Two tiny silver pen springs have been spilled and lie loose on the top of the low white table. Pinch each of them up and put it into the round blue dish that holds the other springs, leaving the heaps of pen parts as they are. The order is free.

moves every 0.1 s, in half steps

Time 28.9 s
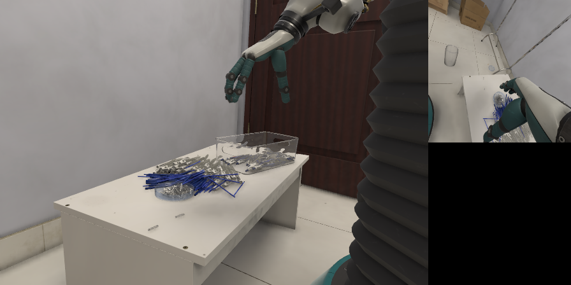C512 R523510406500600500404500472096t515488623i521606624m504606625r487607622l472604602e608423447

R501498497
Rm500498500
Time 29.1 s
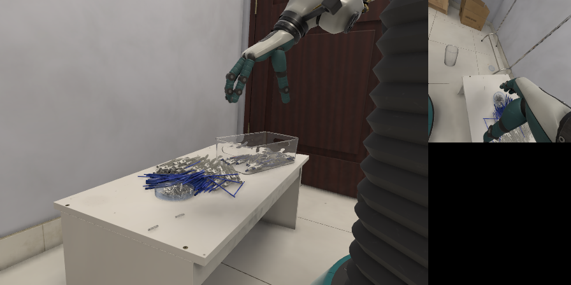C512 R523510406500600500404500472096t515488623i521606624m504606625r487607622l472604602e608423447

Ri498500500m500481499r500489501l500498501
Ri496500500m500456485r500458494l502476507
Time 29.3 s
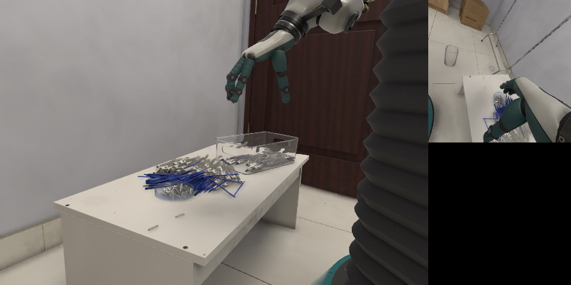C512 R523510406500600500404500472096t515488623i521606624m504600625r487604622l472604603e608424447

Ri495500500m502446462r502437467l506446496
Rm502461457r503452448l507440467
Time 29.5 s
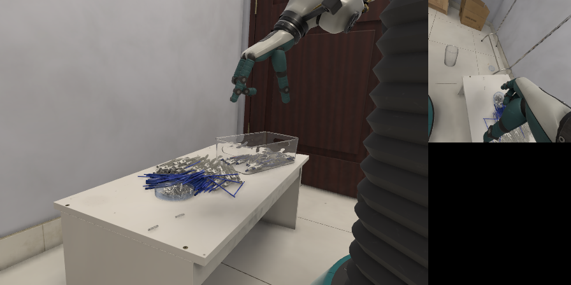C512 R523510405500600500404500472075t515488623i516605624m505551598r489548601l476560604e608424447

Ri498500500m502484471l505464455
Rr501497481l501491466
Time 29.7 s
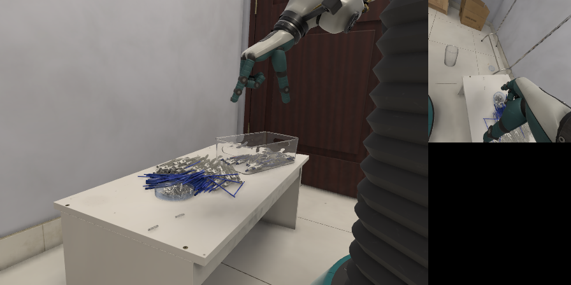C512 R523510405500600500404500472071t515488623i516604624m506544581r490540574l479537575e608424447

Rm500499494l500501485
Rt500501500i500499500m500500495r500500495
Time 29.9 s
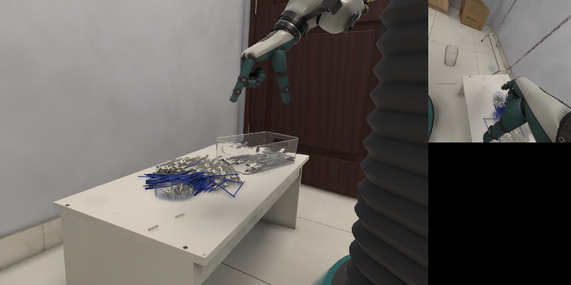C512 R523510405500600500404500472071t515488623i515605624m506543578r490539570l479538562e608424447

R492500496500490500500t500512501i500489501r500501496
R480506492500474500500t500515501i500487501
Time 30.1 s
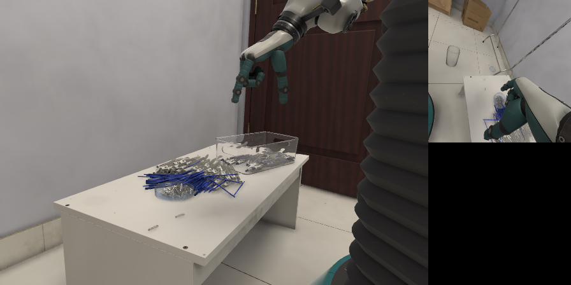C512 R523510405500600500405500470065t515492624i515601625m506543574r490540567l479539560e607424448

R472512490500464500500t500513498i500485494
R469512490500460500500t500511492i500486486
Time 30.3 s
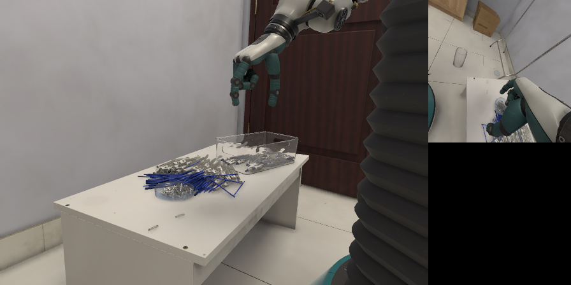C512 R519512404500600499411500455046t515504623i515586621m506543574r490540566l479538560e603425448

R471512489500460500500t501512484i501488484
R471512489501460502500t501510486i501490490
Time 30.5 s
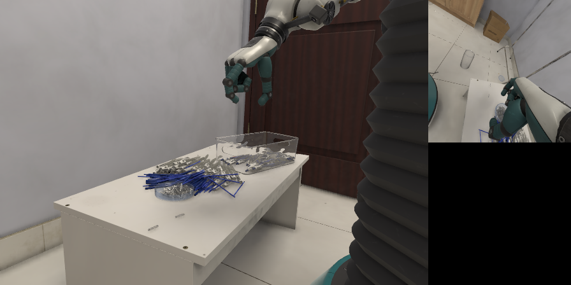C512 R516514403500600500418500443033t516513612i516578610m506543574r490540566l479538560e599426449

R471512489501460502500t500511490i501490496
R471510489502460499500t501511496i501490499
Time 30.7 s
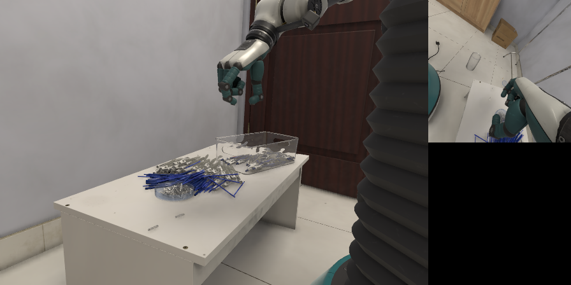C512 R514515402500600500425500434026t516517608i516574608m506543574r490540566l479538560e594428449

R471510489502460499500t501511499i501488500
R471512486500460500500t501509500i501495500
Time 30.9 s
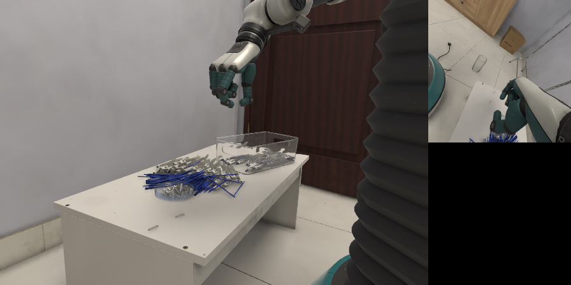C512 R510517401500600501437500422013t517526607i517565608m506543574r490540566l479538560e590430449

R472512487500460500500i501495500
R472510487500460500500t500505500
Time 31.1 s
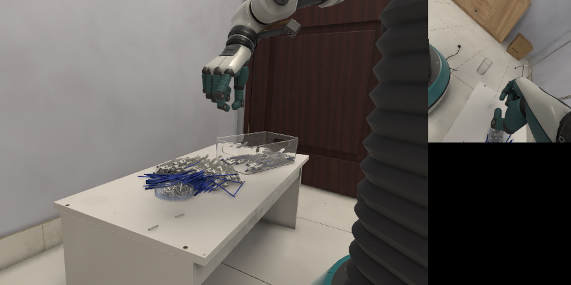C512 R507518400500600501449500414008t517530607i518563608m506543574r490540566l479538560e586434447

R471510489500458500500t500497499i501495498r500500499l500501499
R471510489500460500500t501505496i502489494m500500497r500500497l501501498
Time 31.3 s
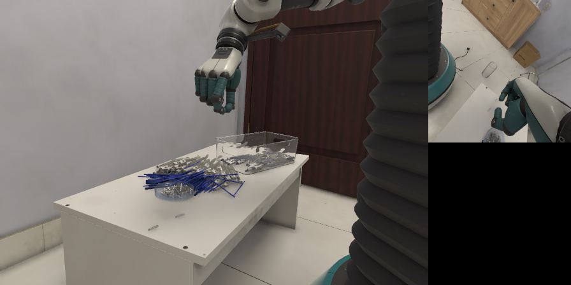C512 R504520399500600500463500407007t517530606i519560607m506543574r490540566l479539559e581438444

R471510489500460500500t500500499i500498499m500501500r499500500l501500500
R472512487500460500500t501508497i501495498m500500499r500500499l500500499
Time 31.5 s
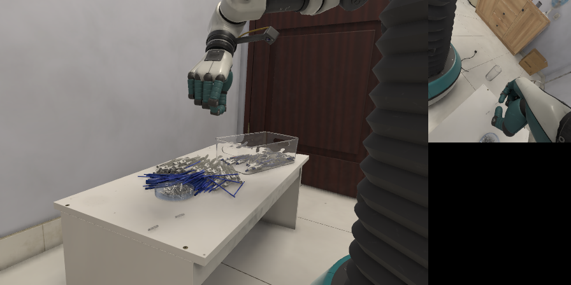C512 R501521398500600500472500404002t518533604i519555604m506544572r490540565l479539559e577443440

R472512487500460500500t500499502i499506504m500500502r500500502l500500501
R471510489500460500500i499506503r500500501
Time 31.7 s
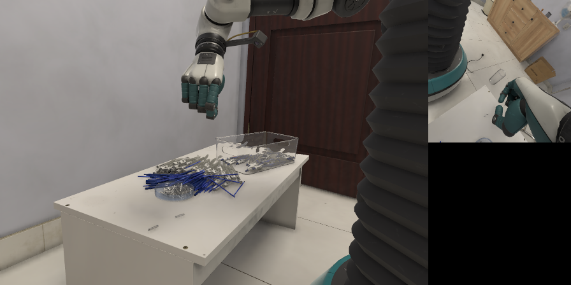C512 R497523396500600500490500400002t518534605i519558607m506543574r490540566l479539559e572448434

R471510489500460500500
R471510489500460500500i499502500
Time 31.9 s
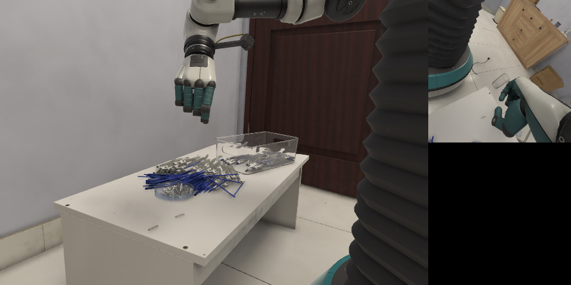C512 R494524395500600500505500400006t518532606i518562608m506544574r490540566l479539560e567452429

R472512487500460500500
R472510487501460502500
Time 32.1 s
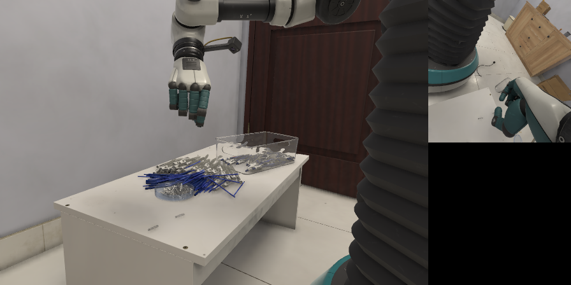C512 R491526394500600499519499402006t518532606i518562608m506544574r490540566l479539560e560455422

R472510490501460502500
R472510490502460499500
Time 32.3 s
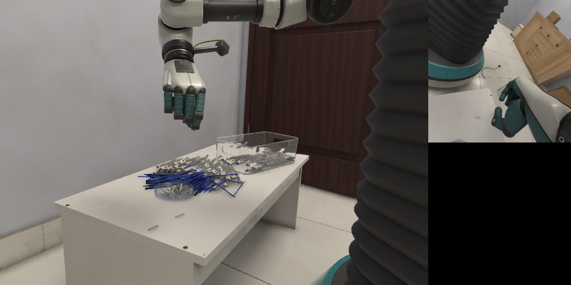C512 R488527393500600499533500406006t518532606i518562608m506544574r490540566l479539560e554457416

R471512489502460499500
R471510486501460502500
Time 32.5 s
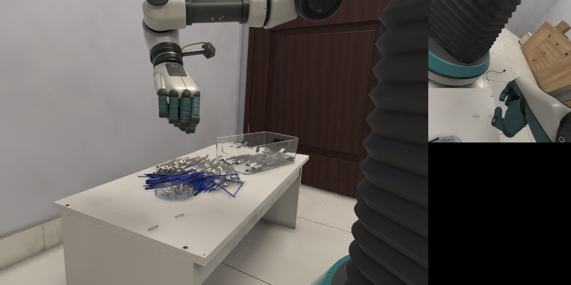C512 R485529392500600500546500411006t518532606i518562608m506544574r490540566l479539560e547457409

R479506490501470502500
hold
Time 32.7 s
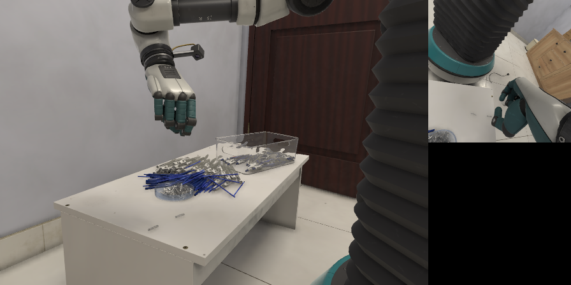C512 R483530391500600500554500416006t518532606i518562608m506544574r490540566l479539560e541456404

hold
R503496501500500500500
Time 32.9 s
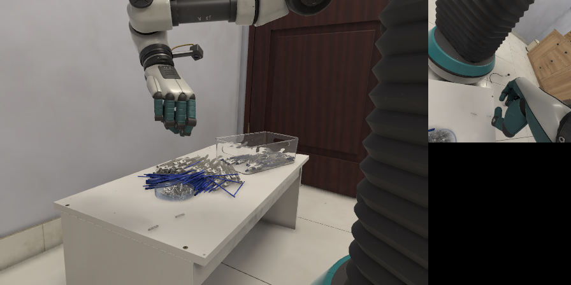C512 R483530391500600500555500416006t518532606i518562608m506544574r490540566l479539560e541456403

hold
hold
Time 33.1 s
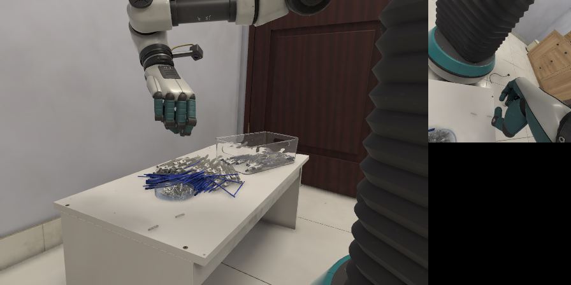C512 R483530391500600500555500416006t518532606i518562608m506544574r490540566l479539560e540456403

R502502499
R504516499502500499500e498520501
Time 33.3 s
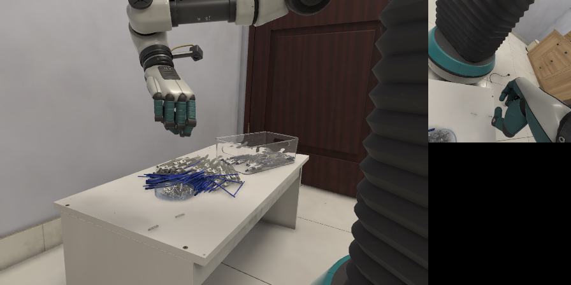C512 R483531391500600500555500416006t518532606i518562608m506544574r490540566l479539560e540456403

R506534501e502542506
R507550500e503558508
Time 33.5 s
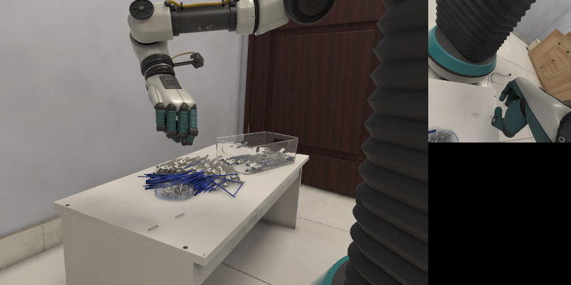C512 R484536391501600500555500416006t518532606i518562608m506544574r490540566l479539560e540460403

R503554501500500500500e499554506
R502548499e499552506
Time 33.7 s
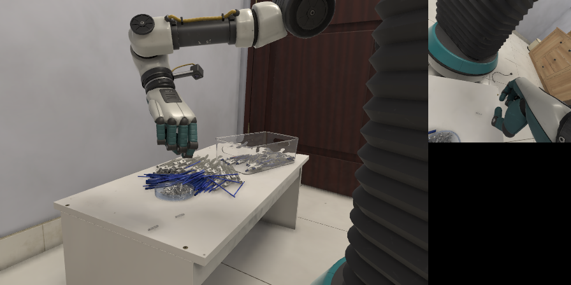C512 R484542391501600500555500416006t518532606i518562608m506544574r490540566l479539560e541466404

R502538499e500552510
R502534499e502552513
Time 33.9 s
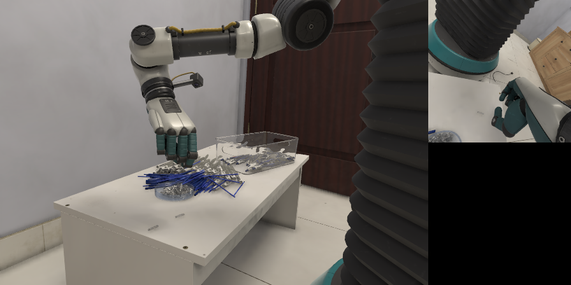C512 R484546391501600500555500416006t518532606i518562608m506544574r490540566l479539560e541472405

R503536501e502552513
R500536500e501552512
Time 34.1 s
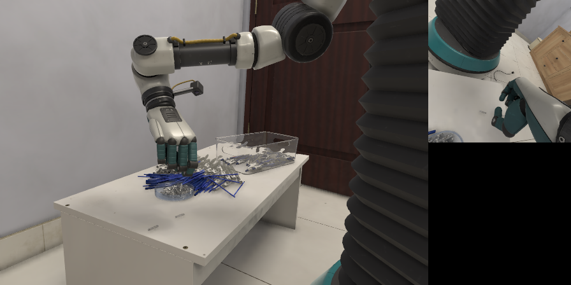C512 R484550391501600500555500416006t518532606i518562608m506544574r490540566l479539560e542477406

R500534500e500552514
R499536498e500552514
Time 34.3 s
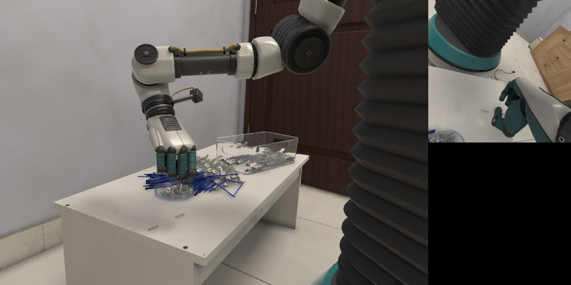C512 R484555391501600500555500416006t518532606i518562608m506544574r490540566l479539560e542482407

R499530498e501552519
R496514498499500503500e502544525
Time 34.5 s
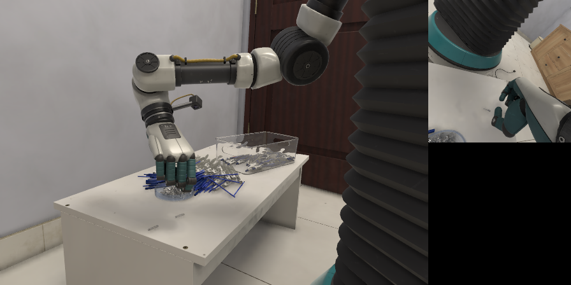C512 R483558391501600500555500416006t518532606i518562608m506544574r490540566l479539560e542488409

R496500498e501524519
R497492499
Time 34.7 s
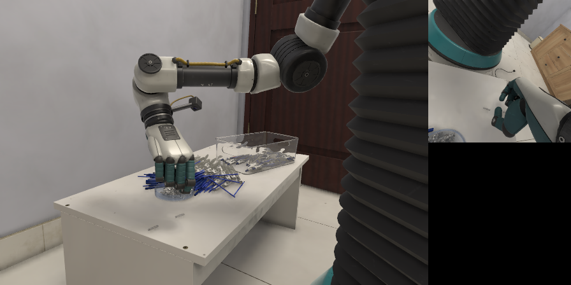C512 R483558391500600500555500416006t518532606i518562608m506544574r490540566l479539560e543491412

hold
hold
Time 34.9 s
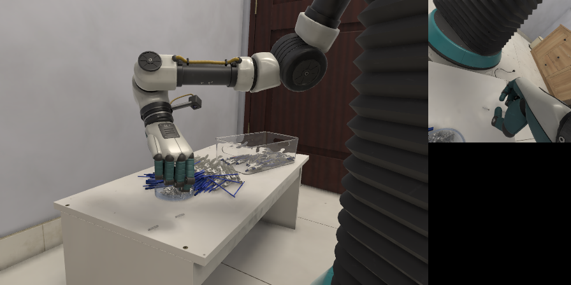C512 R483557391500600500555500416006t518532606i518562608m506544574r490540566l479539560e543491412

hold
R503530501500496500500
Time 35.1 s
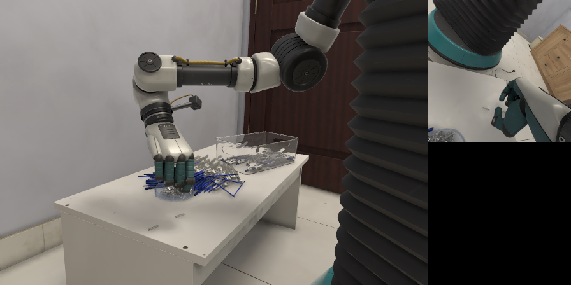C512 R483558391500600500555500416006t518532606i518562608m506544574r490540566l479539560e543491412

R506558501500492500500
R506566498
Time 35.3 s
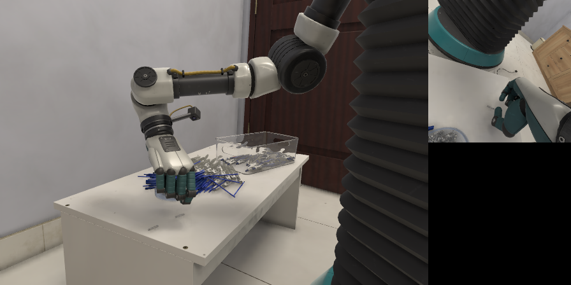C512 R483566391500600500558500418006t518532606i518562608m506544574r490540566l479539560e541492408

R503554501500496500500
R503542501
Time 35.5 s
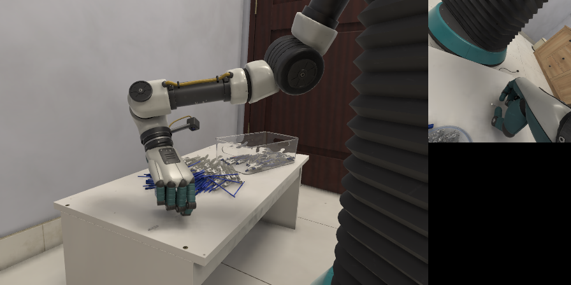C512 R483571391501600499558499419006t518532606i518562608m506544574r490540566l479539560e539493404

R502528499
R502512499
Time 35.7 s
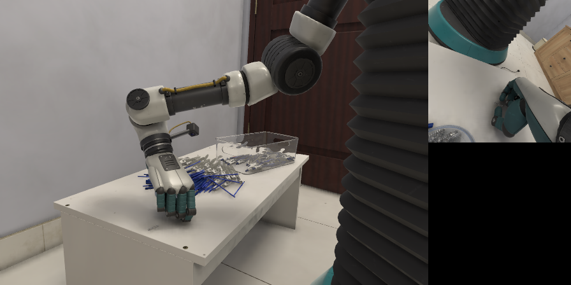C512 R483573391500600499558499419005t518532606i518562607m506544574r490540566l479539560e537493402

hold
Rt499500501
Ri500501502
Rt499504501i500497502
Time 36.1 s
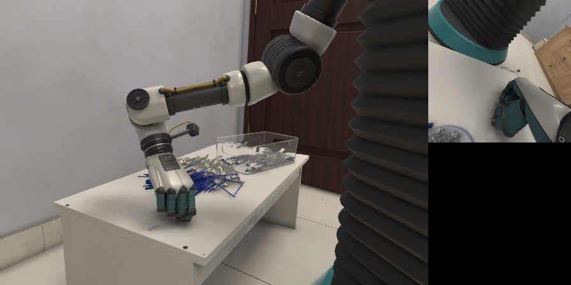C512 R483573391500600500559499419005t518532606i518562607m506544574r490540566l479539560e537493402

Ri500496501
R503504501t500504500
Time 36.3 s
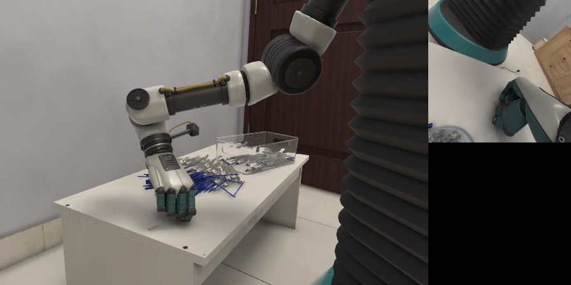C512 R483573391500600499559499419002t517535606i518560607m506543574r490540566l479539560e537493402

Ri500496501
Ri500496501
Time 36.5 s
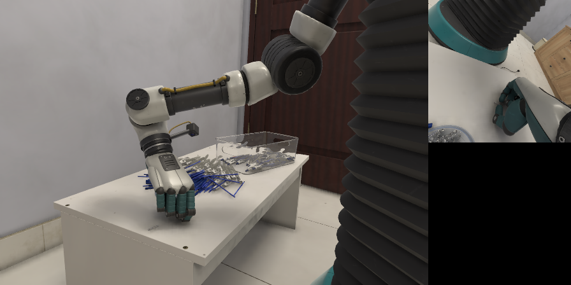C512 R483573391500600499559499419000t518537606i518559607m506543574r490540566l479539560e537493402

Rt500501500
Rt500496500i500496501
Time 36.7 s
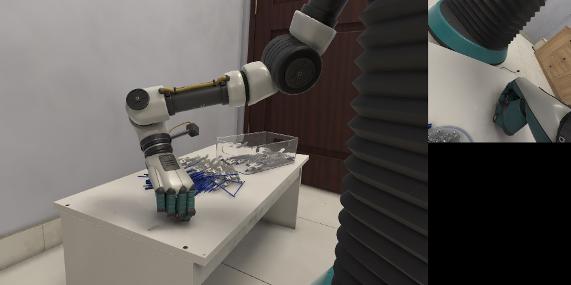C512 R483573391500600499559499419000t518537606i519557607m506543574r490540566l479539560e537493402

hold
Ri500496501
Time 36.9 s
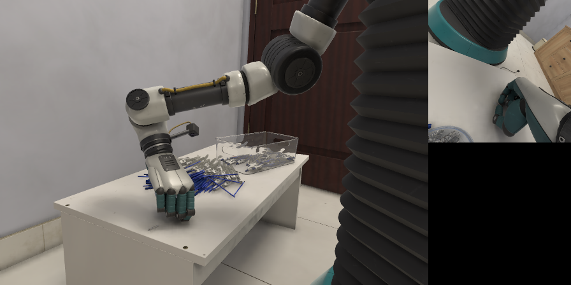C512 R483573391501600499559499419000t518535606i519555607m506543574r490540566l479539560e537493402

Rt500500501i500501501
Rt500503500i500499500m500500498r500500499l500500498
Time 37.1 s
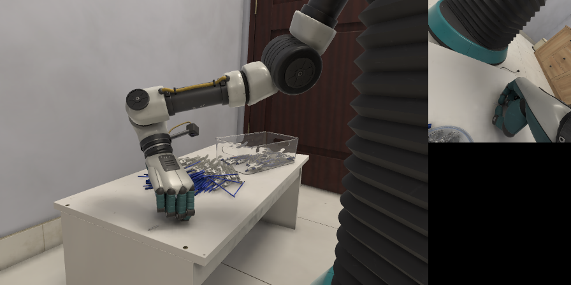C512 R483573391500600499558499419000t518535606i519555606m506543574r490540566l479539560e537493402

Rt500504499i500498500m500500497r500500497
R504502502m500500497l501500497
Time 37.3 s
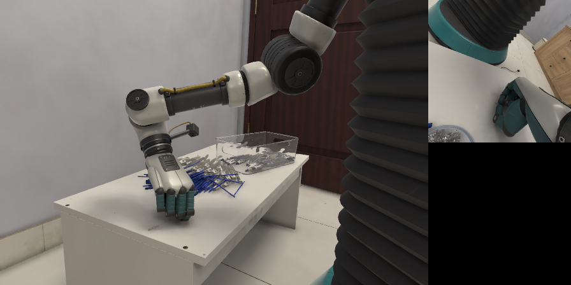C512 R483573391500600499558499419000t518536605i519554606m506544572r490540565l479539558e537493402

R504494502i500498500m500500497r500500497
R504486502t500502500m500500497r500500497l501501498
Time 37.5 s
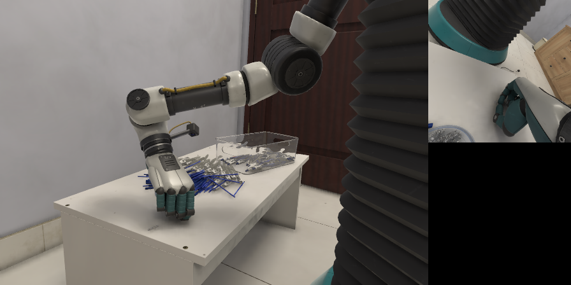C512 R483573391500600500558500419000t518537605i519553606m506544570r490540562l479539556e537493402

R503478501i500498500m500500497r500500497l500500498
R502472499t500503499m500500497r500500497l500500498
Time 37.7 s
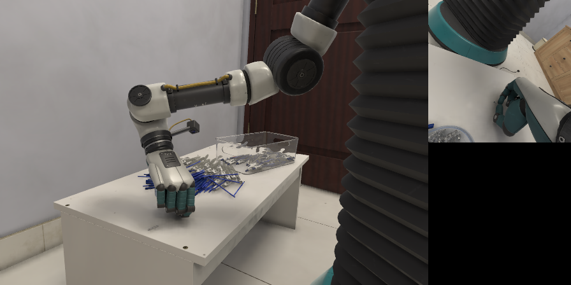C512 R483572391500600500558499419000t518538605i519553607m506544569r490540561l479540555e538493403

R502466499i500497499m500500497l500500498
R503460501m500500497r500501498l500501498
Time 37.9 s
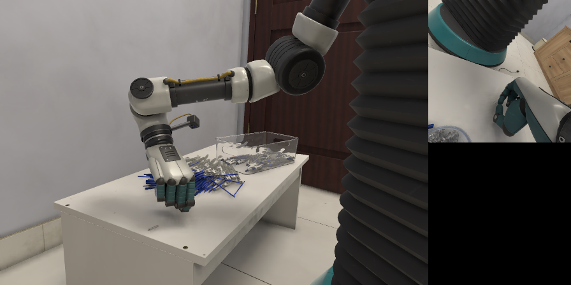C512 R483569391500600500558500419000t518538606i519553607m506544567r490540559l479540554e540493405

R503456501m500501498
R502456499r500501499l500501499
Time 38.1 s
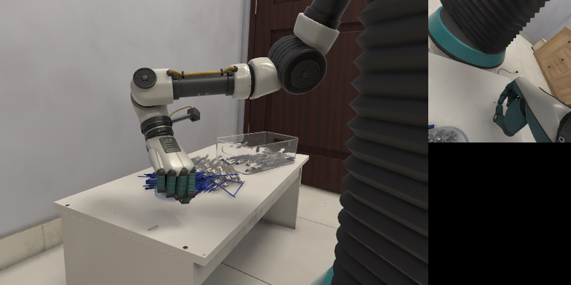C512 R483563391500600500558500419000t518538606i519552607m506544565r490541558l478541553e541492408

R502472499r500501499
hold
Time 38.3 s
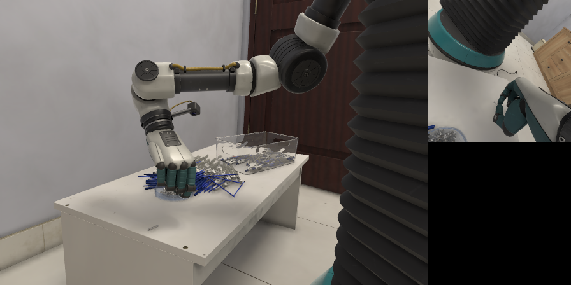C512 R483561391500600500558500419000t518538606i519552607m506545565r490541558l478541553e542492409

hold
R502496499
hold
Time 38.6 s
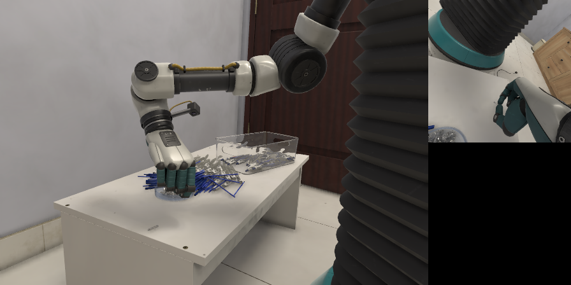C512 R483561391500600500558500419000t518538606i519552607m506545565r490541558l478541552e542492409

R494492516500504500500
R480486545500512500500
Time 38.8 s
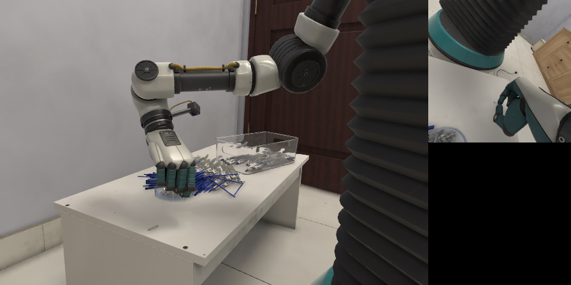C512 R483561392500600500558499418000t518538606i519552607m506545565r490541558l478541552e542492410

R466484571501520502500
R461490585500524500500
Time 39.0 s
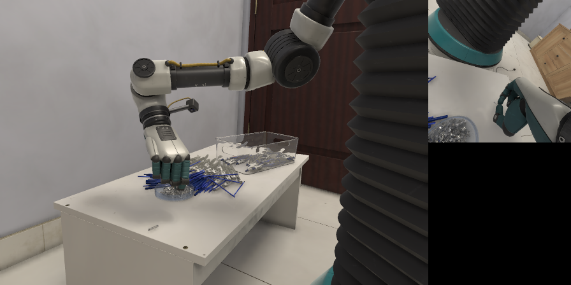C512 R480560397500600500554500416000t518538606i519552607m506545565r490541558l478541552e539488414

R461504585500524500500
R462520576500524500500
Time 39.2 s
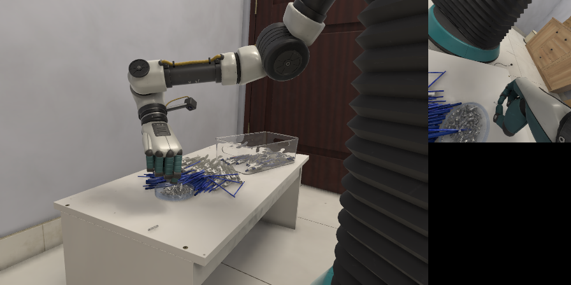C512 R475560409501600500544499410000t518538606i519552607m506545565r490541558l478541552e534485417

R473532557501518502500
R485536534
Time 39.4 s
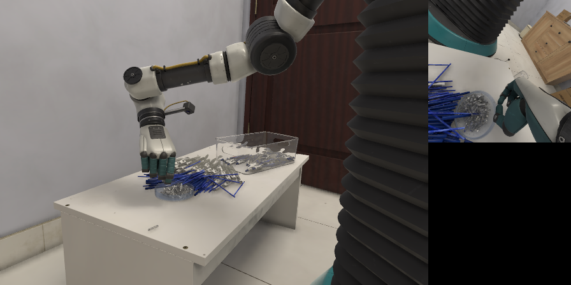C512 R472564415500600499538499407000t518538606i519552607m506545565r490541558l478541552e527482415

R496530515
R501514502
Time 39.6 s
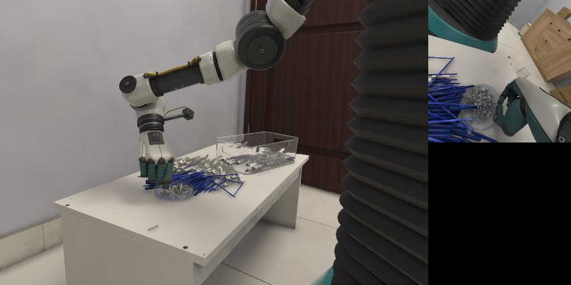C512 R471568417500600499537499407000t518538606i519552607m506545565r490541558l478541552e521480411

hold
hold
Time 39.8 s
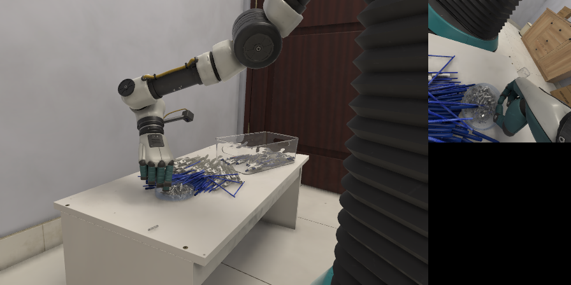C512 R471568417500600500537500407000t518538606i519552607m506545565r490541558l478541552e521480411

hold
hold
Rt500502499i500498499
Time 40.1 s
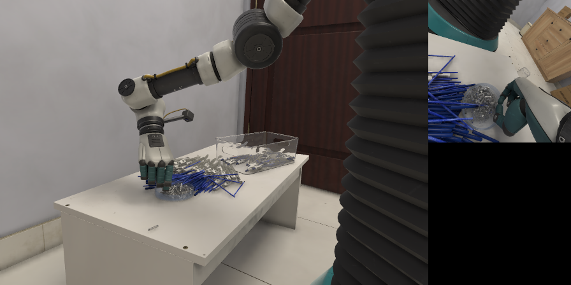C512 R471568417500600500537500407000t518538606i519552607m506545565r490541558l478541552e521480411

Rt500501500i500499500
Rt500498500i500502500
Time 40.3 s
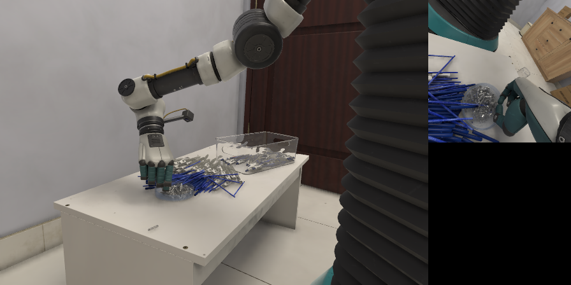C512 R471568417500600500537500407000t518538606i519552607m506545565r490541558l478541552e521480411

Rt500496500i499504500
Rt500493500i499508500m500500502r500500502l500499501
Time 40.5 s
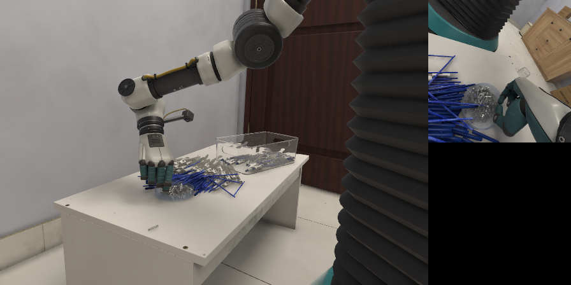C512 R471568417500600500537500407000t517536606i519554607m506545565r490541558l478541552e521480411

Rt500496500i499507500m500498504r500499504l501498503
Rt500498501m500500503l501498503
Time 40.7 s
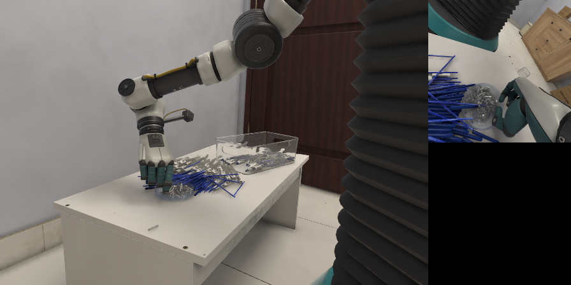C512 R471568417500600500537500407005t517532606i518560607m506544567r490541560l478540554e521480411

Ri500502501m500500502l501498503
R504486495m500500503r500500502l500500502
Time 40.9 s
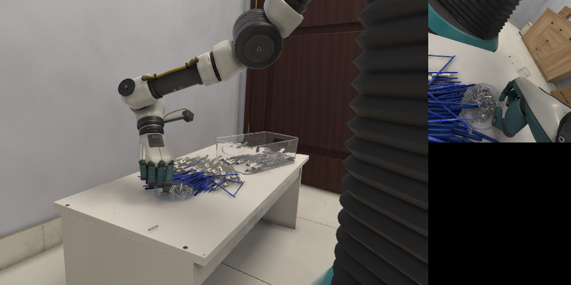C512 R471568417500600500537500407006t517532606i518561607m506544568r490540561l479539555e521480411

R503470486m500500506l500500502
R503456476m500500505r500500502
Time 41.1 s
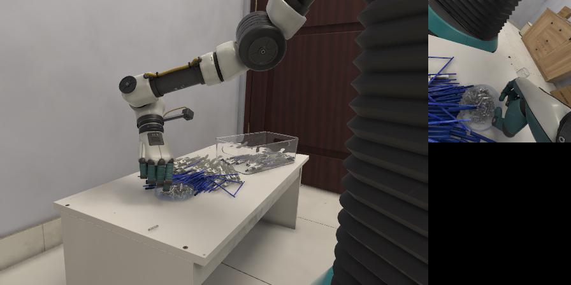C512 R471566416500600500537500407006t517532607i518562608m506543571r490540563l479539557e524481413

R506454452r500500502l500500502
R506460426r500500502
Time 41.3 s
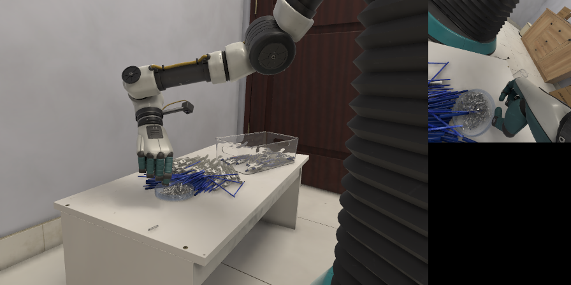C512 R471562412500600500537500407006t517532607i518562608m506544574r490540564l479539558e530483416

R506470409499494498500r500500502
R505480405499484498500
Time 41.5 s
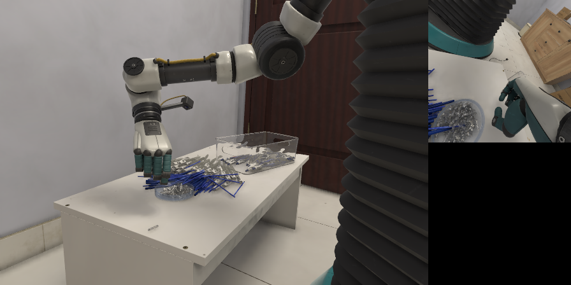C512 R471559405500600500537500407006t517532607i518562608m506544574r490540565l479539559e533486414

R506490402500478500500
R504494403500476500500
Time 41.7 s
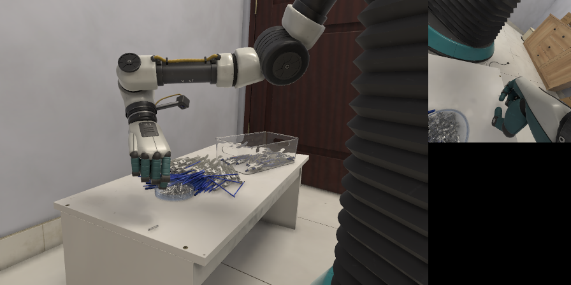C512 R472558395500600500544500410006t517532607i518562608m506544574r490540566l479539559e533489408

R506496412500478500500
R505498425500480500500
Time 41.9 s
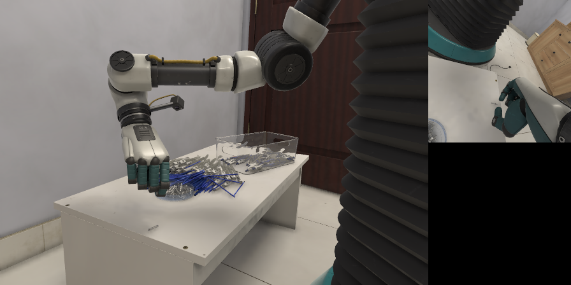C512 R472558383500600500553500415006t517532607i518562608m506544574r490540566l479539559e533491401

R504498452500486500500
hold
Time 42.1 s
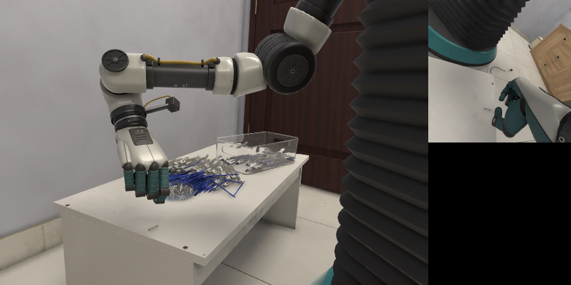C512 R473558378500600500557500418006t517532607i518562608m506544574r490540566l479539559e532493396

hold
hold
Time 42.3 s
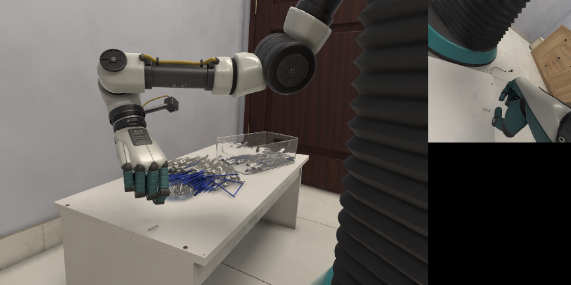C512 R473558377500600500558500418006t517532607i518562608m506544574r490540566l479539559e532493395

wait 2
R502496499
R503494498
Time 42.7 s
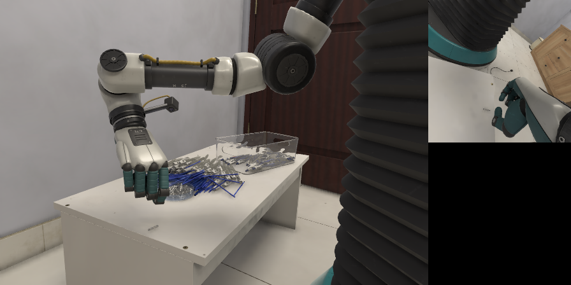C512 R473558377500600500558500418006t517532607i518562608m506544574r490540566l479539559e532493395

hold
hold
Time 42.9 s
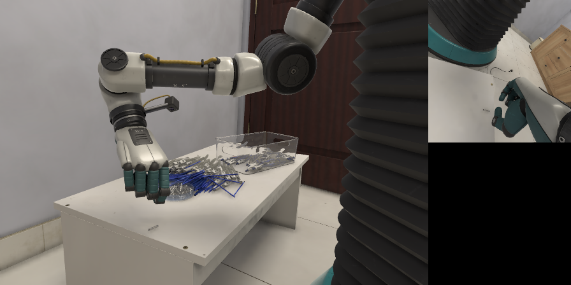C512 R473558377500600500558500418006t517532607i518562608m506544574r490540566l479539559e532493396

hold
R501526502
R501554504
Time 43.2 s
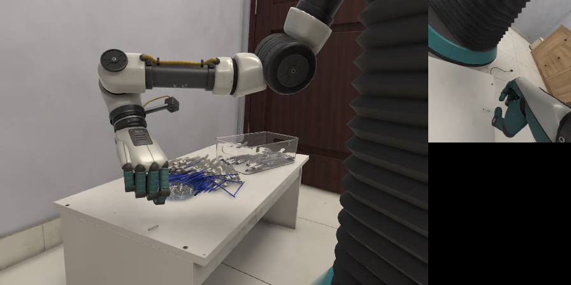C512 R473559377500600500558500418006t517532607i518562608m506544574r490540566l479539559e532493395

R502562503500498500500
R499550503
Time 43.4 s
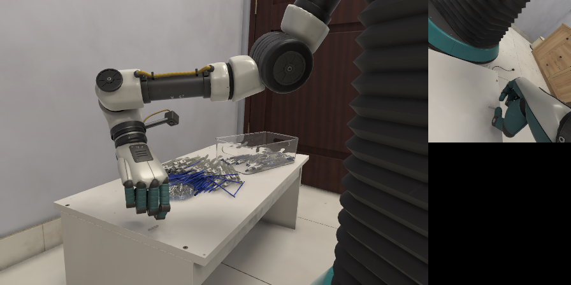C512 R473567378501600500558500419006t517532607i518562608m506544574r490540566l479539559e529492392

R502538499
R502524499
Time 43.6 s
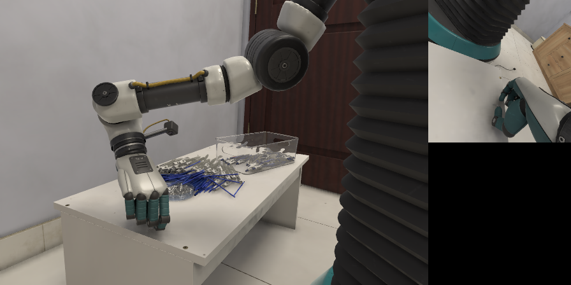C512 R473572378501600500558499419006t517532607i518562608m506544574r490540566l479539559e527491390

R502510499
hold
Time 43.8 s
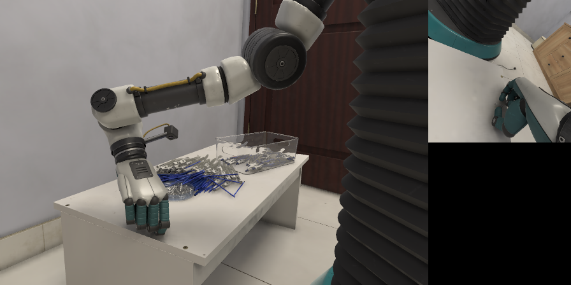C512 R473573378501600500559500419006t517532607i518562608m506544574r490540566l479539559e526491389

hold
Rt500505500i500495500
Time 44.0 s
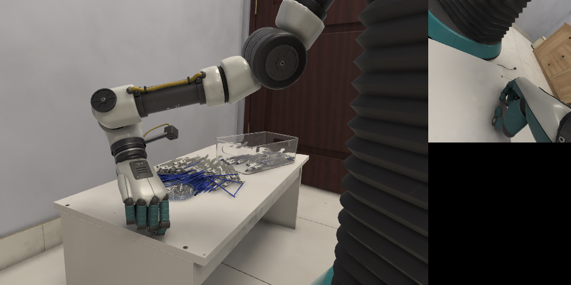C512 R473573378500600500559500419006t517532607i518561608m506544574r490540566l479539559e526491389

hold
Ri500495500
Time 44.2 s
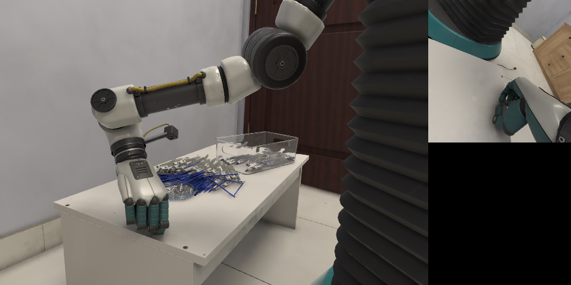C512 R473573378500600500559500419000t517536606i518558607m506544574r490540566l479539559e526491389

Ri500496501
Rt500501500i500496501
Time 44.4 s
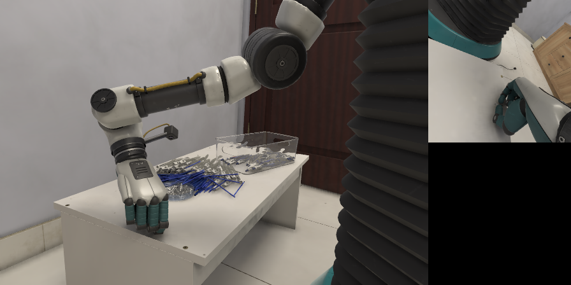C512 R473573378500600500559500419000t517537607i519556608m507544574r490540566l479539559e526491389

Rt500501500i501496500
Rt500503500i501496500
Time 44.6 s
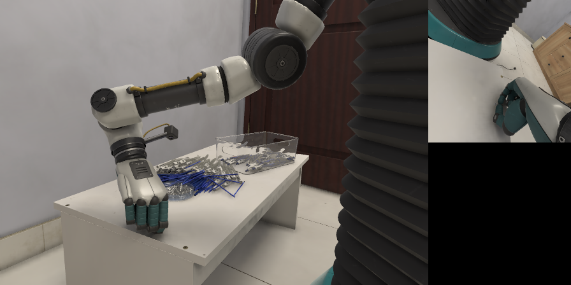C512 R473573378500600500559500419000t517537607i519553608m507544574r490540566l479539559e526491389

Rt500504500i500497500
Rt500500499i499500500
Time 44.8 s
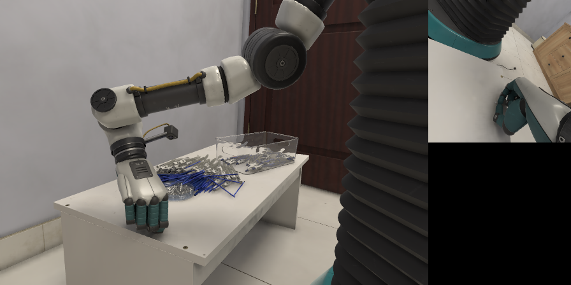C512 R473573378500600500559500419000t517538607i519553608m507544574r490540566l479539559e526491389

Rt500502498i500497498m500500498r500500498l500501499
Rt501503498m500500497r500500497l501500497
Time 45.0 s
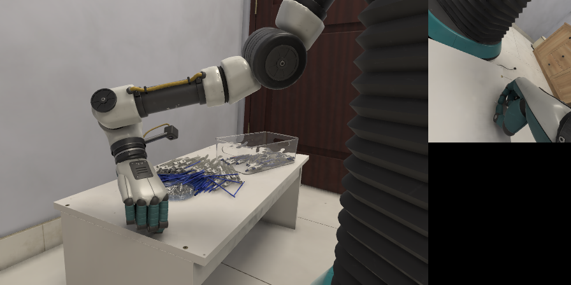C512 R473573378500600500559500419000t517538606i519553607m507544573r491540565l478539558e526491389

R503490501m500500497l501501497
R503482501m500500497r500500497
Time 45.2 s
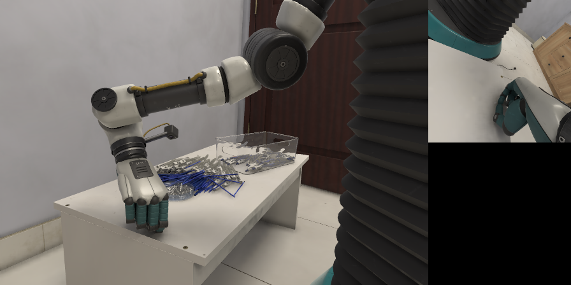C512 R473572378500600500559500419000t518538606i519553607m507544571r491540563l479539556e526491389

R503476501m500500497r500500497l500500498
R502472499i501496498m500500497l500500498
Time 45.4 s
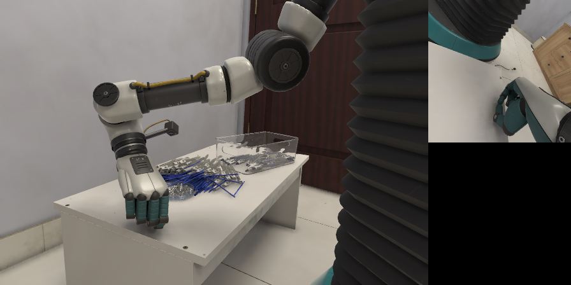C512 R473570378500600500559500419000t518538606i519553607m507544569r491540561l479540555e527492390

R500466500m500500497r499500497l500500498
R501460502
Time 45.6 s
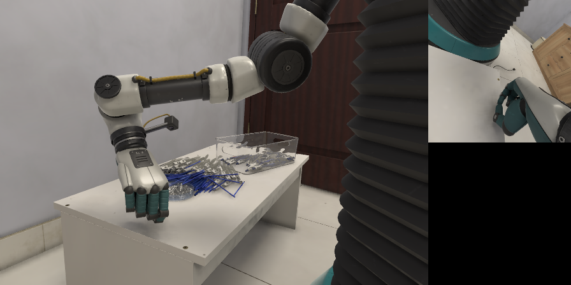C512 R473567378500600500559500419000t518538606i519552608m507544567r490540559l479540554e529492392

R501456502m500500497r500501498l500501498
R503456498
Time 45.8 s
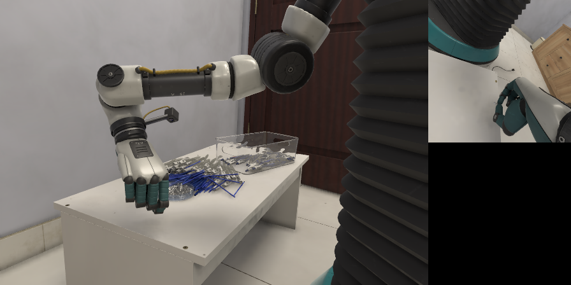C512 R473563378500600500559500419000t518538606i519552608m507544565r490541558l478540553e530492394

R503470498
Ri500497498m500501499r499501499l500501500
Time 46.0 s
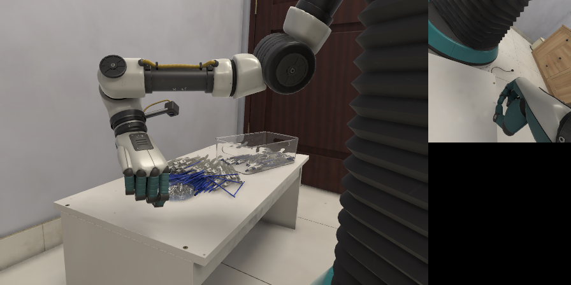C512 R473560378500600500559500419000t518538606i519552608m507544565r490541558l478541552e532493395

hold
hold
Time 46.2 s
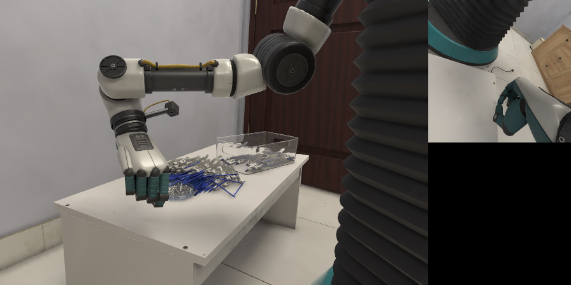C512 R473560378500600500558500419000t518538606i519552608m507545564r490542557l478541552e532493395

R500492532500510500500
R497486567500518500500
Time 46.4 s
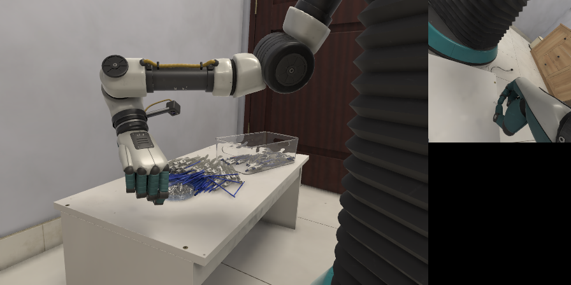C512 R473560382501600500555500416000t518538606i519552608m507545564r490542557l478541552e532492397

R497486592500524500500
R497490596498526501500
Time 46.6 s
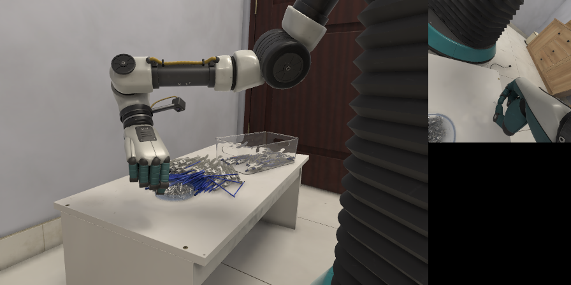C512 R472559392501600500547500412000t518538606i519552608m507545564r490542557l478541552e533490405

R498498600500526500500
R498504598500526500500
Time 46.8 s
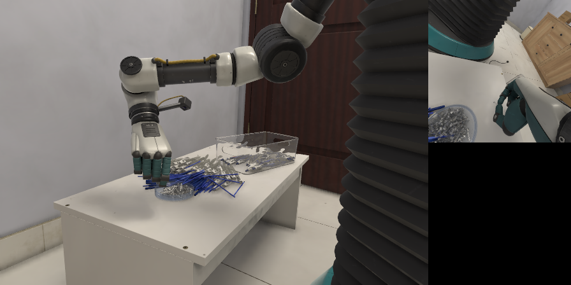C512 R472559402501600500539499408000t518538606i519552608m507545564r490542557l478541552e533487412

R498516590501524502500
R500528582501520502500
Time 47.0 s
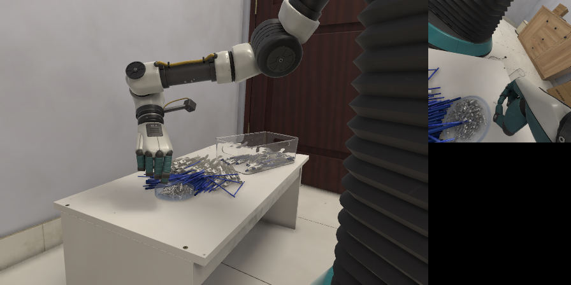C512 R471562412500600500531500405000t518538606i519552608m507545564r490542557l478541552e532484417

R498536554501512502500
R499534527
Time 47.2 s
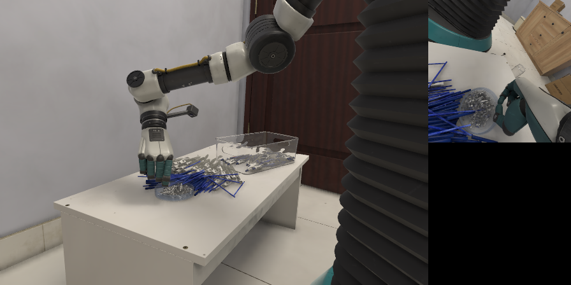C512 R471566417500600500527500404000t518538606i519552608m507545564r490542557l478541552e528482416

R503520508
hold
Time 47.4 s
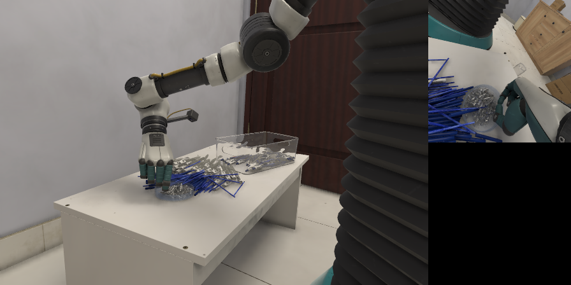C512 R471568417500600500527500404000t518538606i519552608m507545564r490542557l478541552e525481414

hold
hold
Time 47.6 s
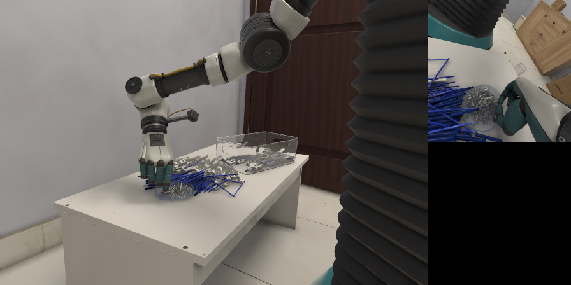C512 R471568418500600500528500404000t518538606i519552608m507545564r490542557l478541552e525481414

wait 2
R503494498
hold
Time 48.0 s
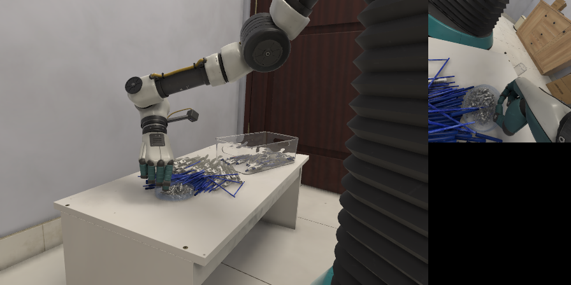C512 R471568417500600500528500404000t518538606i519552608m507545564r490542557l478541552e526481414

hold
hold
hold
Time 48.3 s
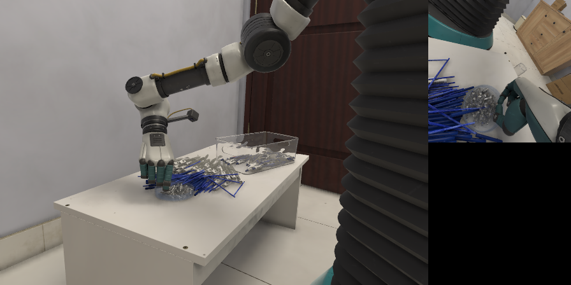C512 R471568417500600500528500404000t518538606i519552608m507545564r490542557l478541552e526481414

hold
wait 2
Rt500502499i501498499
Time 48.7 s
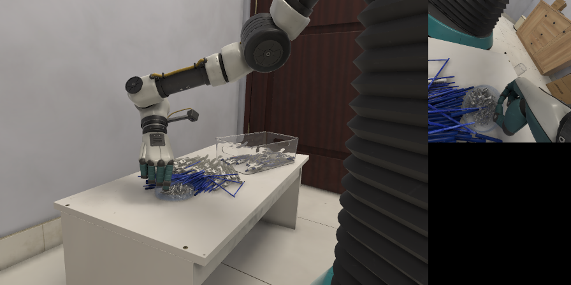C512 R471568417500600500528500404000t518538606i519552608m507545564r490542557l478541552e526481414

Rt500501500i500499500
Rt500498500i500502500
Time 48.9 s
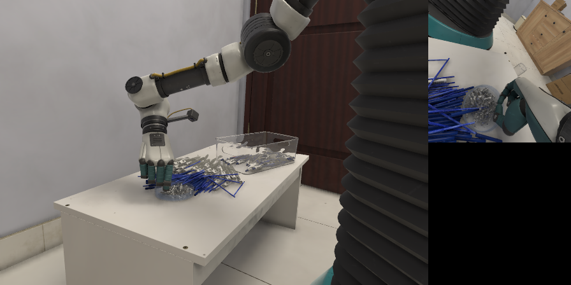C512 R471568417500600500528500404000t518538607i519552608m507545564r490542557l478541552e526481414

R503494498t500496500i499504500
Rt500493500i499509500m500500501r500500501l500500501
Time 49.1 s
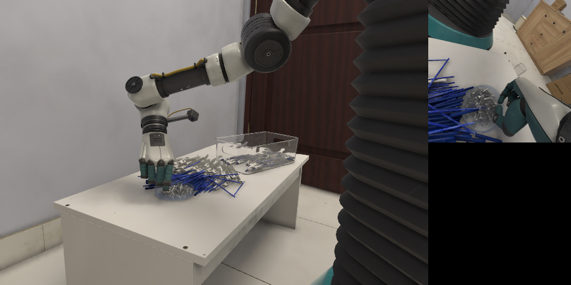C512 R471568417500600500528500404000t518535606i519555608m507545564r490542557l478541552e526481414

Rt500496500m500499505r500500503l500500502
Rm500500506r500499504l501498505
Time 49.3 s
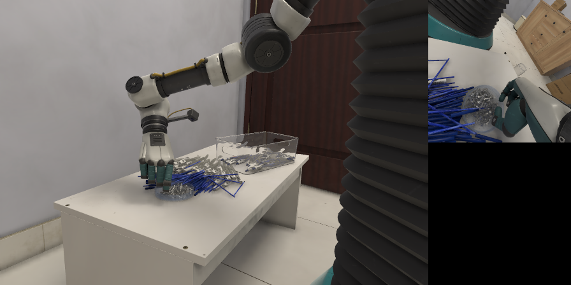C512 R471568417500600500528500404005t518532606i518561608m507544567r490542560l478541554e526482414

Rm500500506r500500504
R500484500m499499505r500501503l500499502
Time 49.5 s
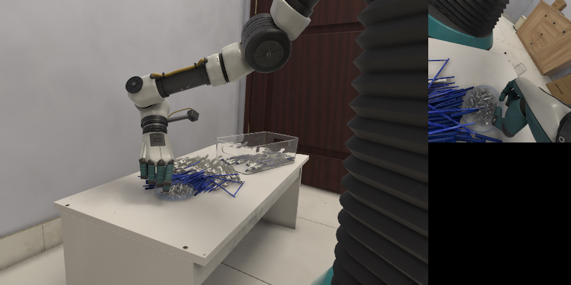C512 R471568417500600500528500404006t518532606i518562608m507544571r490541562l479540557e526482414

R496456501r500500502l500500502
R488424501m500500502r500500502
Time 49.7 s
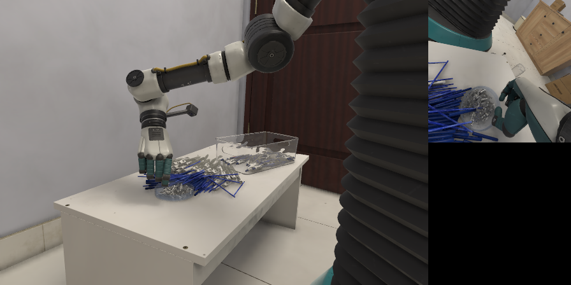C512 R470563418500600500528500404005t518532606i518562608m506543573r490541564l478540558e528481417

R479406502
R468404502m500500501r500500501l501500501
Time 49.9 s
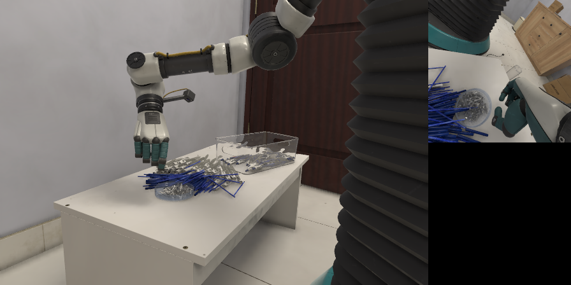C512 R468553418500600501528501404005t518532606i518562608m506544574r490541565l478540559e531480421

R463416503r500499501
R466436504
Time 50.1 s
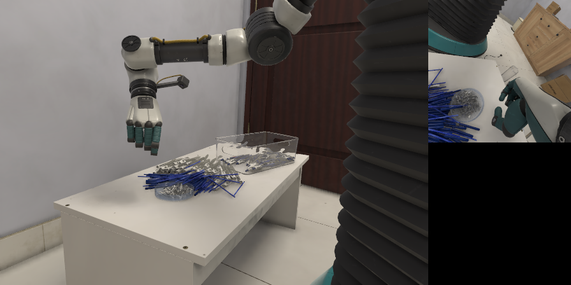C512 R464545418500600500528500404005t518532606i518562608m506543574r490541565l479540559e529477423

R481464501r500499501
R496486501
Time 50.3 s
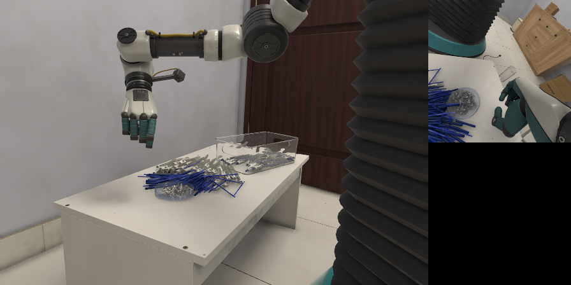C512 R462543418500600500528500404005t518532606i518562608m506543574r490540566l479540559e527475423

hold
hold
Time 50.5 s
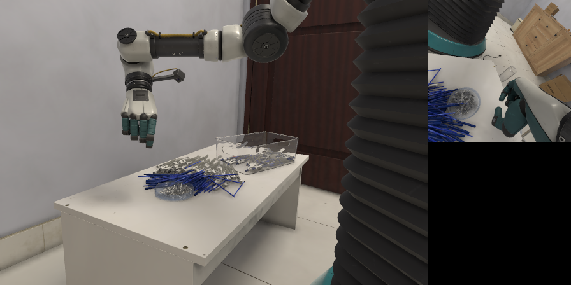C512 R462543418500600500528500404005t518532606i518562608m506543574r490540566l479540559e527475423

hold
hold
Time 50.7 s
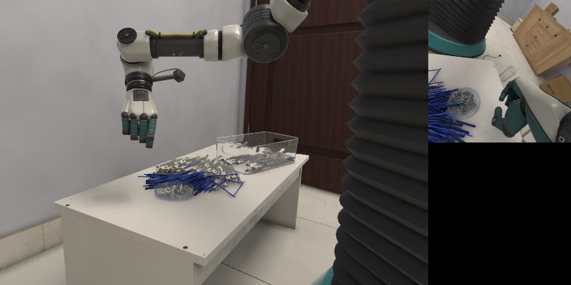C512 R462543418500600500528500404005t518532606i518562608m506543574r490540566l479540559e527475423

hold
hold
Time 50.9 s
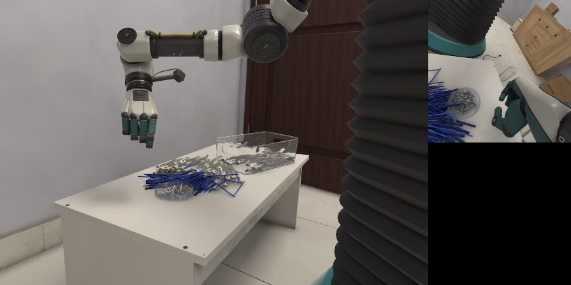C512 R462543418500600500528500404005t518532606i518562608m506543574r490540566l479540559e527475423

hold
hold
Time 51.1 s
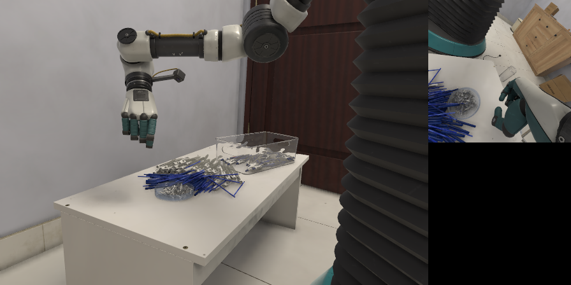C512 R462543419500600500528500404005t518532606i518562608m506543574r490540566l479540559e527475423

done
